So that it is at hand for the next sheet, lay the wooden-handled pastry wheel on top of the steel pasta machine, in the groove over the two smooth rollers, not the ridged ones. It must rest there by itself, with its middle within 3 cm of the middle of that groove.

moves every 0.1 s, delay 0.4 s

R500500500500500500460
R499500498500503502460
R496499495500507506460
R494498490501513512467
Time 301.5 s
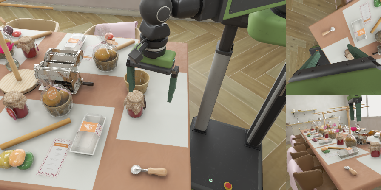C543 R512618381500600500406500534110e534551393

R491496485500520516500
R491494480499527519500
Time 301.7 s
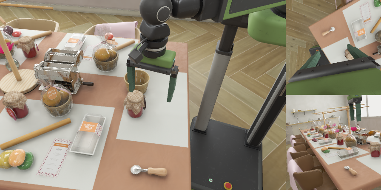C543 R512618381500600500406500534100e534551393

R491492477497534519500
R493492475494538517500
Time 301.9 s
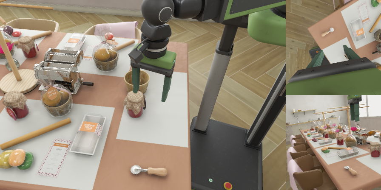C543 R511618380496600500408497538072e535551392

R497492476491540514500
R501494477489541511500
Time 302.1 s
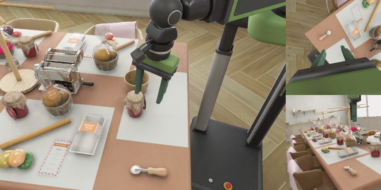C543 R510617378487599502414488549060e539551390

R506496479487541508500
R509499482486540504500
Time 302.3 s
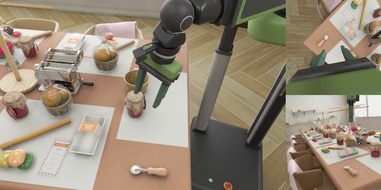C543 R508616374476597504427480565060e544551386

R511501484486537501500
R511503487488532498500
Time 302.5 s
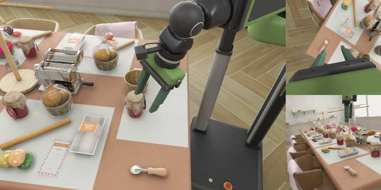C543 R508615370470595505445478581060e547551382

R510503490490526497500
R507503492492519496500
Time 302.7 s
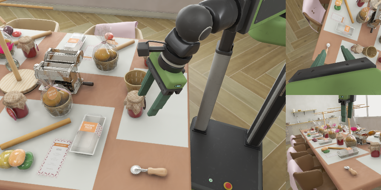C543 R509614366467594505467483593060e550551379

R505503495495513497500
R503502497497507498500
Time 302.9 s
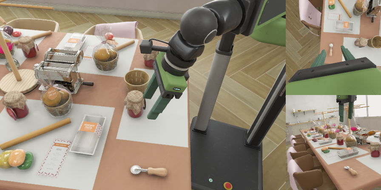C543 R511614364467594505488491599060e552551377

hold
hold
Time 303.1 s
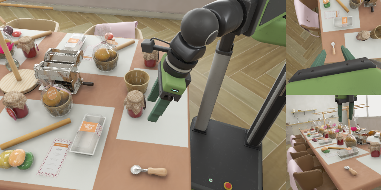C543 R512615362470595504503496600060e552551375

hold
hold
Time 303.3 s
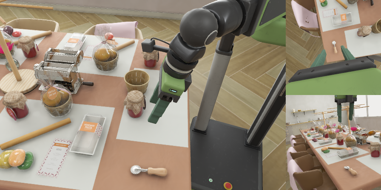C543 R513615361472596504510499600060e551551375

R500502500
R500505500
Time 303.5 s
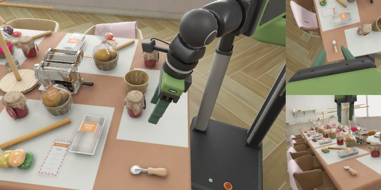C543 R513615361472596503511500599060e551551375

R500509500e500509500
R500514500e499514500
R500520500e499519500
R500525500e499524500
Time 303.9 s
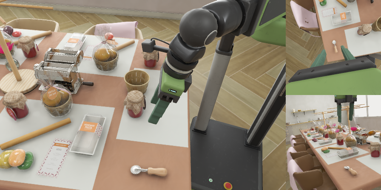C543 R514615361473596503511500599060e551551375

R500530500e498527500
R500534500e496529500
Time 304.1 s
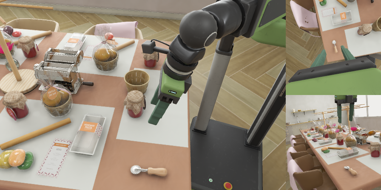C543 R514616361472596503511500599060e551552375

R499536500e495529500
R499535500e496529500
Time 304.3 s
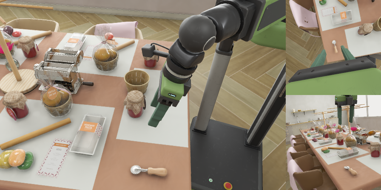C543 R514619361472596503511500599060e551555375

R500534500e498529500
R500535500e499529500
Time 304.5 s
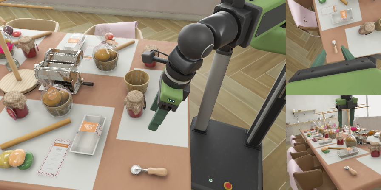C543 R514624361473596503511500599060e551559375

R500535500e499529500
R500535499e499529500
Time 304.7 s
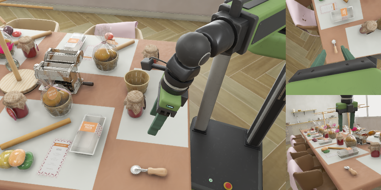C543 R514629361473596503511500599060e550564375

R500534499e499529500
R500534499e500529500
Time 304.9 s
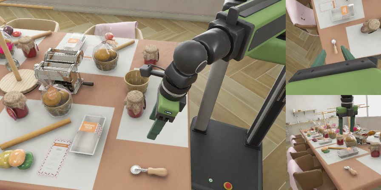C543 R513634361474596503511500599060e550569375

R500534500e499529500
R500535500e499529500
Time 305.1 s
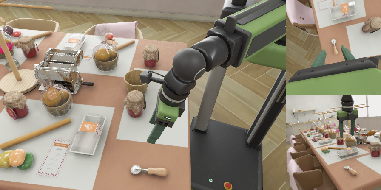C543 R513639361474596503511500599060e550574375

R500535500e499529500
R500535500e499529500
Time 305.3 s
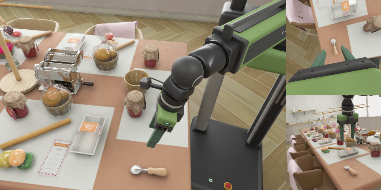C543 R513643361474596503511500599060e550579375

R500534500e499529500
R500535500e499529500
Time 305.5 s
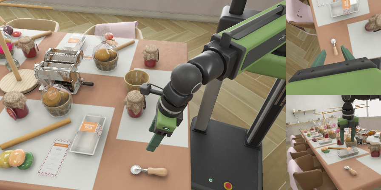C543 R513649361474596503511500599060e550584375

R500534500e499529500
R500535500e499529500
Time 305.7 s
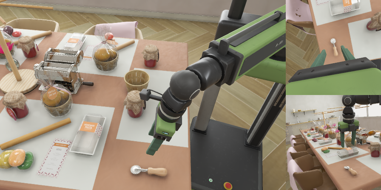C543 R513654361474596503511500599060e550589375

R500535500e499529500
R500534500e499529500
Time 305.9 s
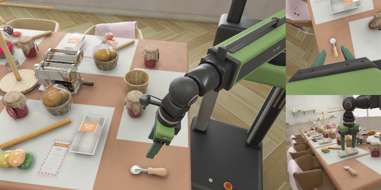C543 R513659361474596503511500599060e550594375

R500534500e500529500
R500534500e500529500
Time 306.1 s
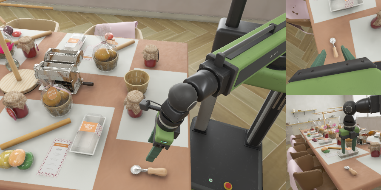C543 R513664361474596503511500599060e550599375

R500534500e499529500
R500532500e500529500
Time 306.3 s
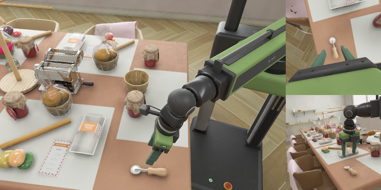C543 R513669361474596503511500599060e550604375

R500528500e502529500
R500523500e503524500
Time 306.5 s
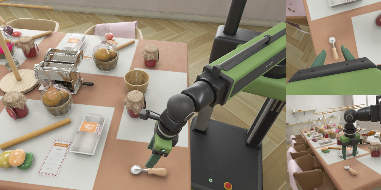C543 R513673361474596503511500599060e550609375

R500516500e501517500
R500509500e500509500
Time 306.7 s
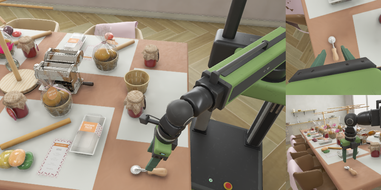C543 R513679361474596503511500599060e550614375

hold
hold
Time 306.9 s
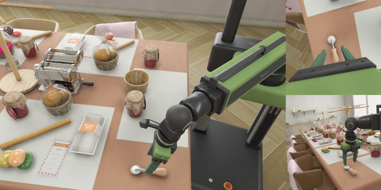C543 R513684361473596503511500599060e550619375

hold
hold
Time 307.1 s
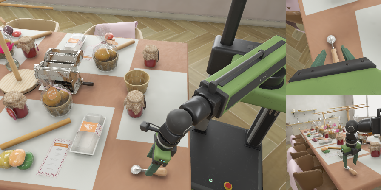C543 R513687361472596503511500599060e551623375

R500505499e499505500
R500513500e500513500
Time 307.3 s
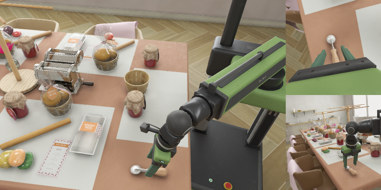C543 R513688361472596503511500599060e551624375

R500520500e500520500
R500521500e500521500
R500515500e500515500
hold
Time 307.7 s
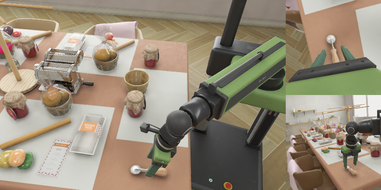C543 R513688361472596503511500599060e551624375

hold
hold
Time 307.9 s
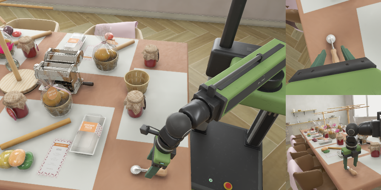C543 R513691361472596503511500599060e551627375

R500500500500500500460
hold
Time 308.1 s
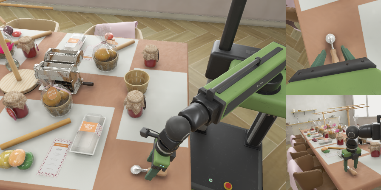C543 R513695361472596503511500599060e551630375

hold
hold
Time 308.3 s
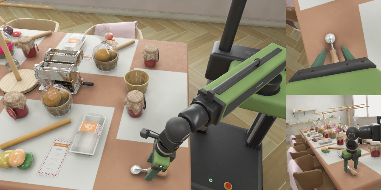C543 R513695361472596503511500599060e551631375

hold
R500500500500500500494
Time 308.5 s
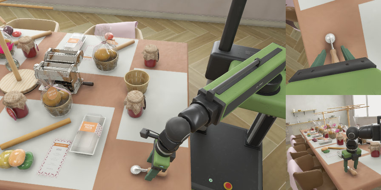C543 R513695361472596503511500599055e551631375

hold
hold
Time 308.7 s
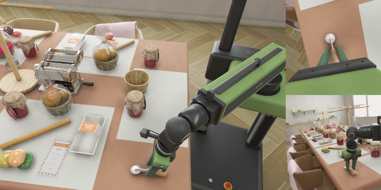C543 R513695361472596503511500599026e551631375

hold
R500495500e499495500
R500488500e499488500
R500479500e500480500
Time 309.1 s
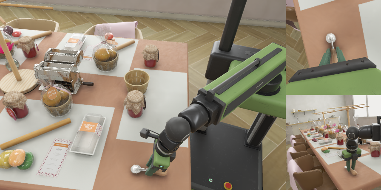C543 R513695361472596503511500599023e551631375

R500472500e501474500
R500465499e504472500
R500464499e504471500
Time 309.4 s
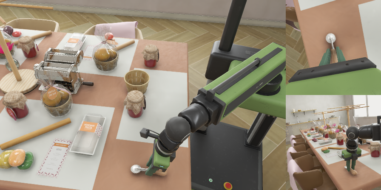C543 R513695361472596503511500599023e551631375

R500464500e503471500
R500465500e501471500
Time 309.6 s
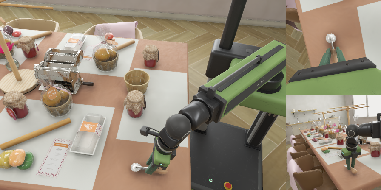C543 R513691361472596503511500599023e551628375

R500465500e501471500
R500466500e500471500
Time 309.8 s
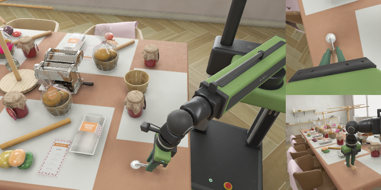C543 R513686361471596503511500599023e551623375

R500465500e500471500
R500466500e500471500
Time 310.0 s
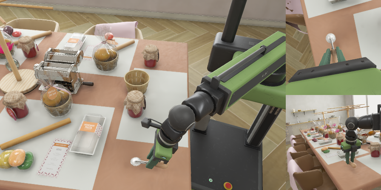C543 R513681361471596503511500599023e552618375

R500469500e498471500
R500475500e496473500
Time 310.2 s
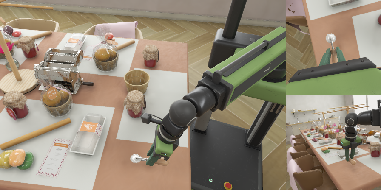C543 R513676361471596503511500599023e552613375

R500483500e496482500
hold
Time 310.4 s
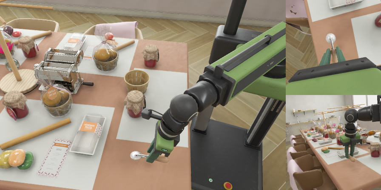C543 R513671361471596503511500599023e552608375

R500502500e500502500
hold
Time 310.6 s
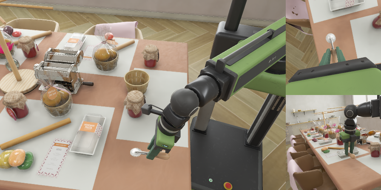C543 R513666361471596503511500599023e552603375

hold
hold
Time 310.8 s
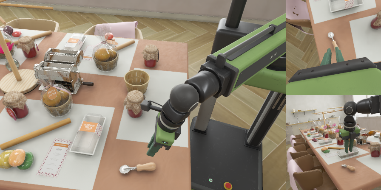C543 R513663361472596503511500599018e551599375

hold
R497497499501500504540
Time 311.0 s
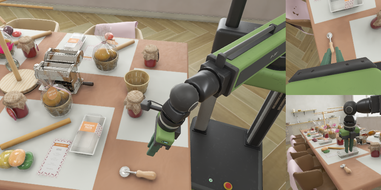C543 R514663361472596503511500599018e551599375

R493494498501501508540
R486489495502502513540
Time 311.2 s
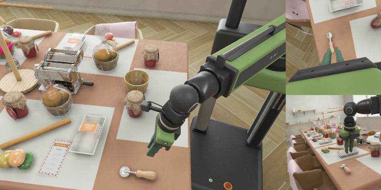C543 R514664361472596503511500599018e551599375

R479485493502503516500
R476486492502504515500
R477489493501504511500
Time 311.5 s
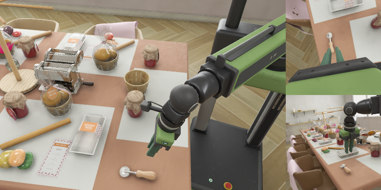C543 R513664361472596503511500599020e551599375

R483493494
R488496496500502504500
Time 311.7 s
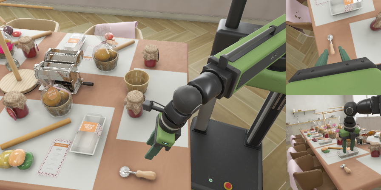C543 R512662360466594505512500599049e553599374

hold
hold
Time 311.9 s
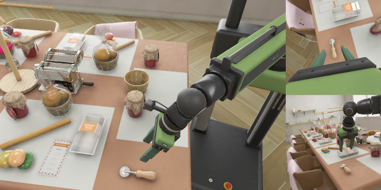C543 R508660359457590507514500599060e555599372

hold
hold
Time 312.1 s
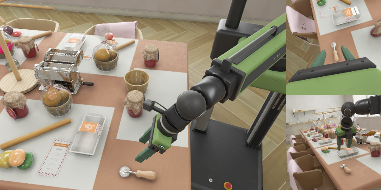C543 R504658358453588508516500599060e554599370

R500502500
R500507500e499507500
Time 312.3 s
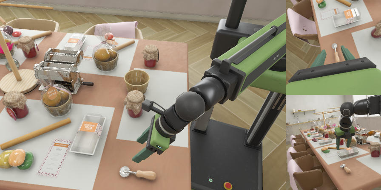C543 R503658358452587508517500599060e553599369

R499515500e499515500
R499524500e498522500
R500532500e496527500
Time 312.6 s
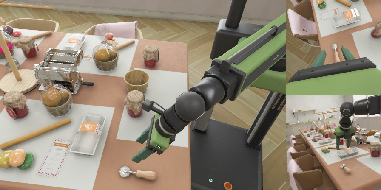C543 R503658358452587508517500599060e553599369

R500535500e496529500
R500535500e496529500
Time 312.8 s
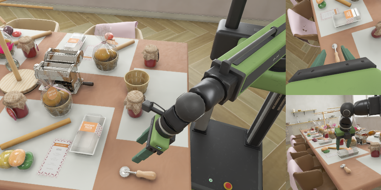C543 R503659358452587508517500599060e553600369

R500534500e498529500
R500534500e498529500
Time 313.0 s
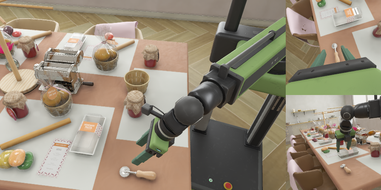C543 R502663358452587508517500599060e553603369

R500534500e499529499
R500533499e499529499
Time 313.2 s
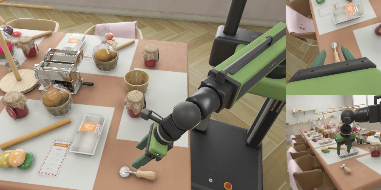C543 R502669358453588508517500599060e552608369

R500530499e501529499
R500524499e504527499
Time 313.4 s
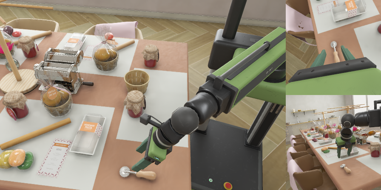C543 R502674358453588508517500598060e552613369

R500516500e503518500
Re502508500
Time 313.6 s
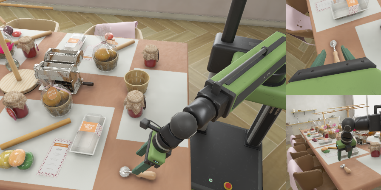C543 R502679358453588508517500598060e552618369

hold
hold
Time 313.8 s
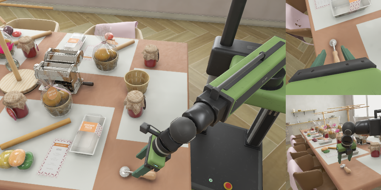C543 R502683357453588508517500599060e552623369

hold
R500504500e500503500
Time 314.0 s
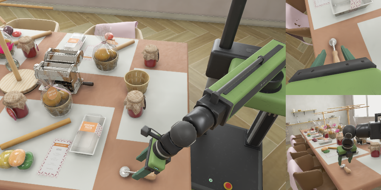C543 R502686357452587508517500599060e553627369

R500511500e500511500
R500519500e500518500
R500522500e500521500
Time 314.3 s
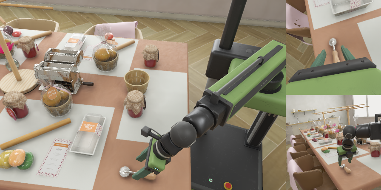C543 R502686357452587508517500599060e553628369

R500518500e500517500
hold
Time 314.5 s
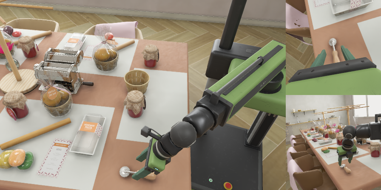C543 R502687358452587508517500599060e553628369

hold
hold
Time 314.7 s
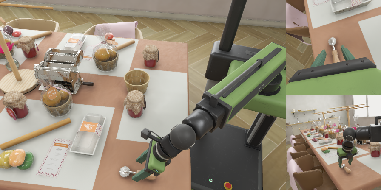C543 R502690358452587508517500599060e553631369

hold
R500500500500500500460
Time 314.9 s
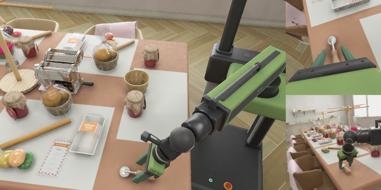C543 R502693358452587508517500599060e553634369

R500500500500500500460
R500500500500500500460
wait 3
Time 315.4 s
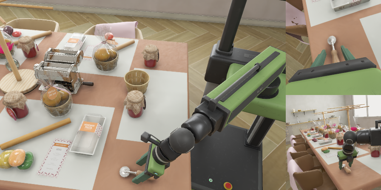C543 R502694358452587508517500599060e553635369

R500500500500500500470
hold
hold
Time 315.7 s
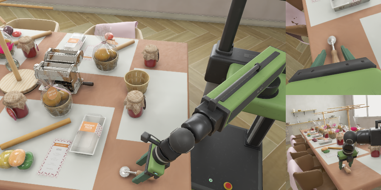C543 R502694358452587508517500599056e553635369

hold
R500500500500500500496
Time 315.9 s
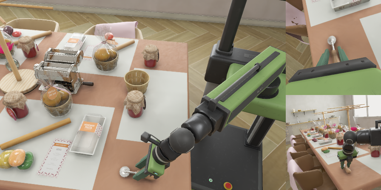C543 R502694358452587508517500599035e553635369

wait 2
R500498500
R500494500e500494499
R500487500e500487499
R500479500e501480499
R500471500e502474499
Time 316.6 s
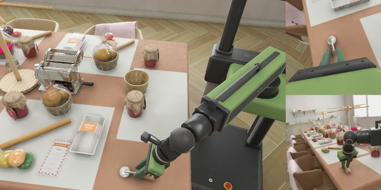C543 R502694358452587508517500599022e553635369

R500464500e505472499
R500465500e504471499
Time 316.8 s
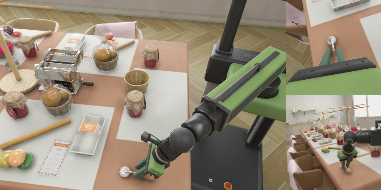C543 R502693358452587508517500599022e553635369

R500466500e502471499
R500466499e501471499
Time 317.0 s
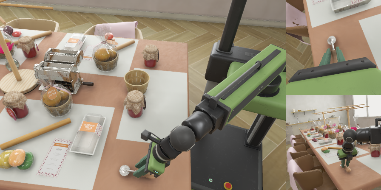C543 R503690358452587508517500599022e553632369

R500467500e500471499
R500467500e500471499
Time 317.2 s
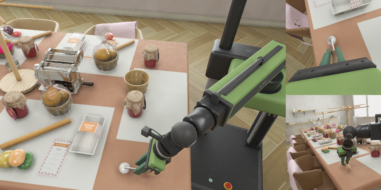C543 R503685358451587508517500598022e553627369

R500467500e500471500
R500467500e500471499
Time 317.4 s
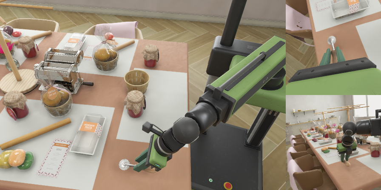C543 R503680358450586508517500598022e554622369

R500467500e500471499
R500469500e499471499
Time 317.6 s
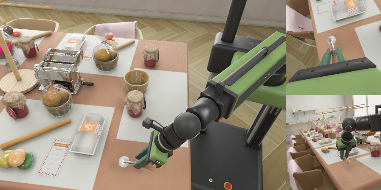C543 R503675357450586508517500599022e554617369

R500474500e496471500
R500481500e496479500
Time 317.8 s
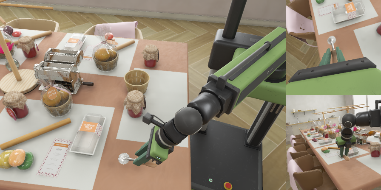C543 R503670358450586508517500599022e554612369

hold
R500497500
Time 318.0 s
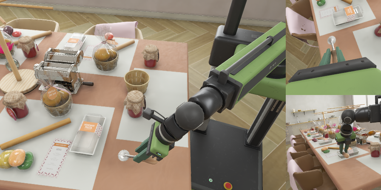C543 R503665358450586508517500599022e554607369

hold
hold
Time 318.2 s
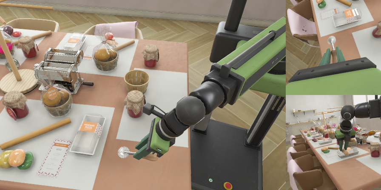C543 R503660358451587508517500599022e554602369

R494500507
R488500515
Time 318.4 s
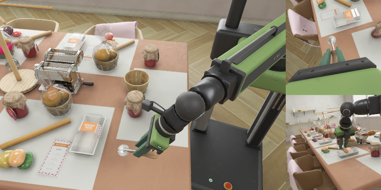C543 R503658358452587508517500599022e553599369

R479499527500500501500
R473498537499500502500
R467497547499500503500
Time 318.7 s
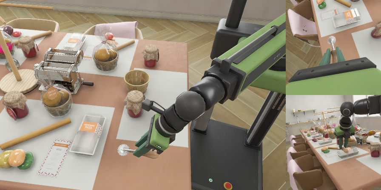C543 R503658358452587508517500599022e553599369

R463496554499500504500
R462495557499500504500
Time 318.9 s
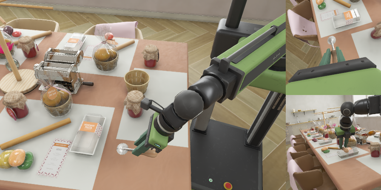C543 R502658359452587508517500599022e552599371

R462495558499500505500
R462495559499500505500
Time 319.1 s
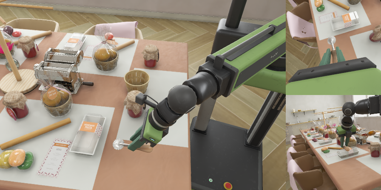C543 R498658363452587508517501599022e549599376

R462494559499500505500
R463494559499501505500
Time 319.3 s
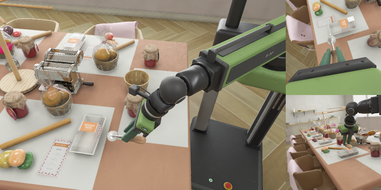C543 R491657373450586507517502599022e545599383

R463493560499501504500
R463494560499500504500
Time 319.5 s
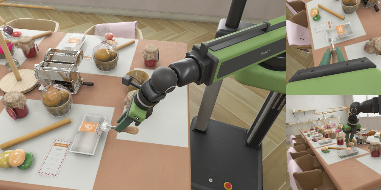C543 R484656383448585506517504599022e541599392

R462494559499500504500
R462494558499500505500
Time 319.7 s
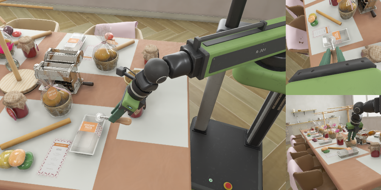C543 R478656393446584505516505599022e537599400

R461494558499500504500
R460495558499500504500
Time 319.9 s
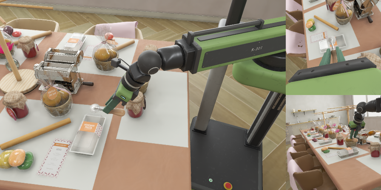C543 R472655403444583504517506598022e533599408

R459496557499500503500
R458496555498500503500
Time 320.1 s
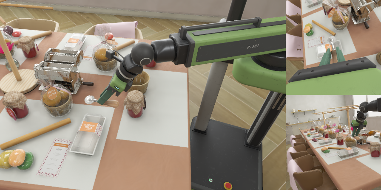C543 R465654413442582503516507598022e528599417

R457497554
R455498553498499501500
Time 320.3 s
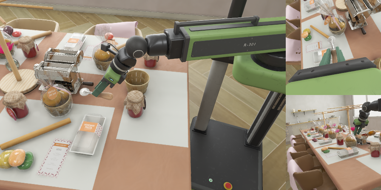C543 R459653422440580503516509598022e523599425

R453499551498499500500
R451501549498499500500
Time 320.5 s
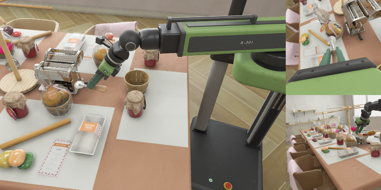C543 R452652432439579502515510598022e518599433

R450501547498499499500
R448503545498499498500
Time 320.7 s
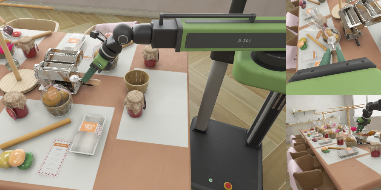C543 R445652441438578501515511598022e511599441

R447504543498498497500
R449505538498498496500
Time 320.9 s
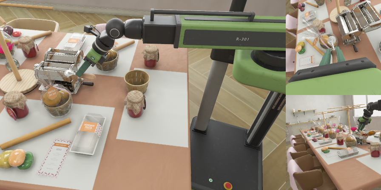C543 R437652450438578499514513598022e503599450

R453505533498498496500
R460505526498499496500
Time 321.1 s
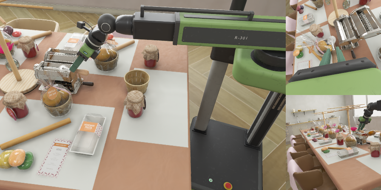C543 R428652458438579498514514598022e495599457

R468504520
R477503513499500498500
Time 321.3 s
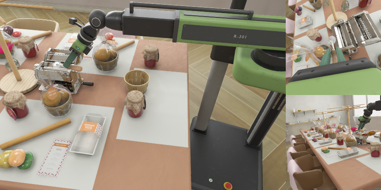C543 R419653465440580496513515598022e484599464

R485501509
R492500505
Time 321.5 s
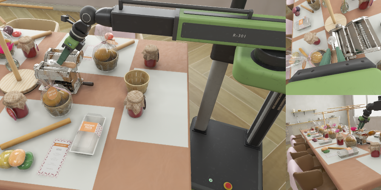C543 R411654471442581494512516598022e475599471

hold
hold
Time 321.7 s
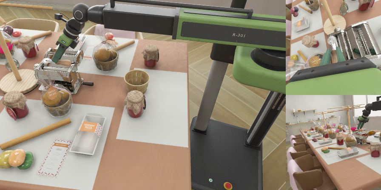C543 R405655475444583493512517598022e467599475

hold
hold
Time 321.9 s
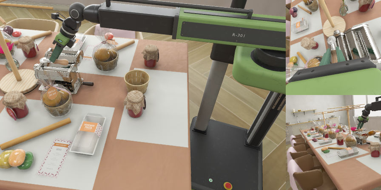C543 R402655476445583493512517598022e464599477

R499500501499499499500
R498501503499498498500
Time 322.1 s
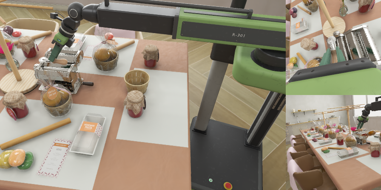C543 R401655477445583493512517598022e463599477

R498501504
hold
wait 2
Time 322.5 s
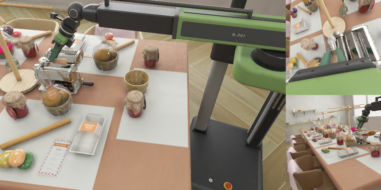C543 R401655477445583492512517598022e463599477

hold
hold
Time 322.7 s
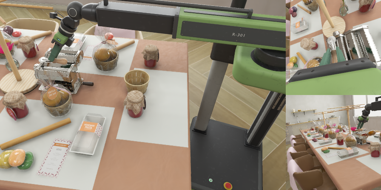C543 R401655478446584491511518598022e461599479

R500505499e500506499
R500514499e500514499
R500523500e499522499
R500528500e499527500
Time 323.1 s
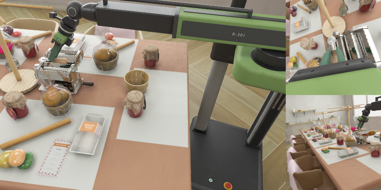C543 R401655478446584491511518598022e461599479

R500526500e500526500
R500519500e500519500
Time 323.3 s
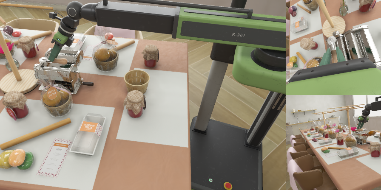C543 R401656478446584491511517598022e461599479

hold
hold
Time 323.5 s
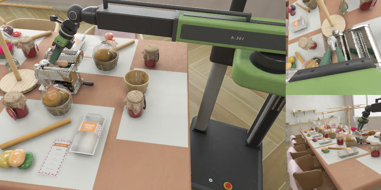C543 R401660478446584491511517598022e461603479

hold
hold
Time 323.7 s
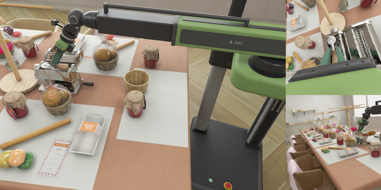C543 R401664478446584491511517598022e461607479

R500499498500500500510
R500498497500500501507
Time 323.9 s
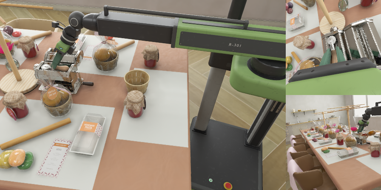C543 R401666478446584491511518598022e461610479

R500494498499500504500
R501490500499500507500
R503485502498500510500
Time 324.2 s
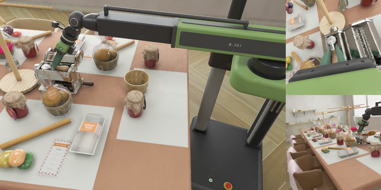C543 R401666478446584491511517598022e461610479

R507482502498500512506
R520481500498500513500
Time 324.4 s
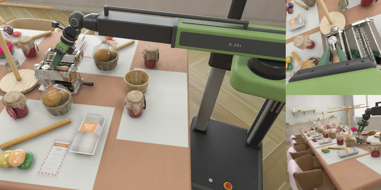C543 R401666477446583491511518598029e461610479

R533481497498500512500
R548485494499500509500
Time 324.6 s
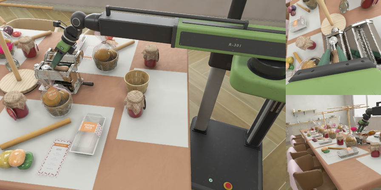C543 R401664478442581490510519598029e463610479

R555490492499500506525
R554495491
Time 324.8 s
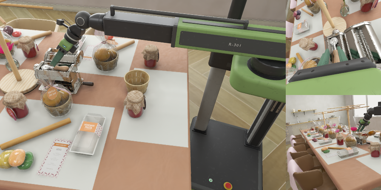C543 R402661478437576489508521597035e467610480

R548498492
R537500494
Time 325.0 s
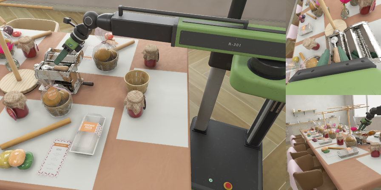C543 R408658477431572488507522597035e476610480

R527501496
R515501498
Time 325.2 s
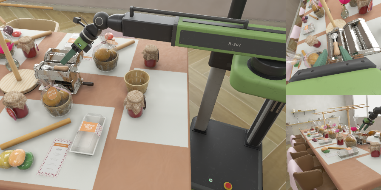C543 R417657476429570488506523597057e487610479

hold
hold
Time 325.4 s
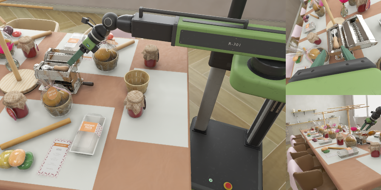C543 R425656475429569488506523597060e496610478

hold
hold
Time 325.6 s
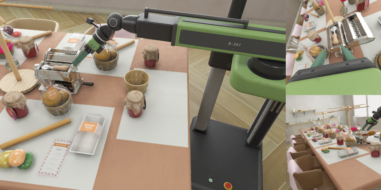C543 R430656474429569488506523597060e501610477

hold
R500500499
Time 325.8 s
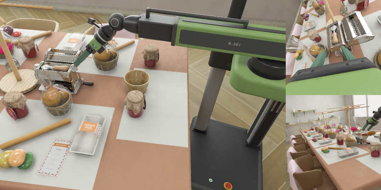C543 R431656474429569488506523597060e503610477

hold
hold
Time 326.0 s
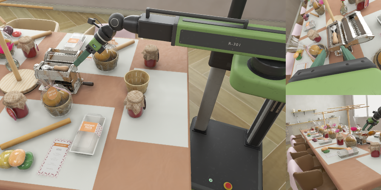C543 R431656474429569488506523597060e503610477

hold
hold
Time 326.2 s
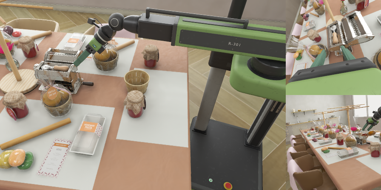C543 R431656474429569488506523597060e503610477

hold
hold
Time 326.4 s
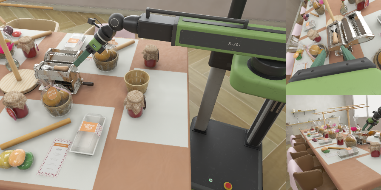C543 R431656474429569488506523597060e503610476

done
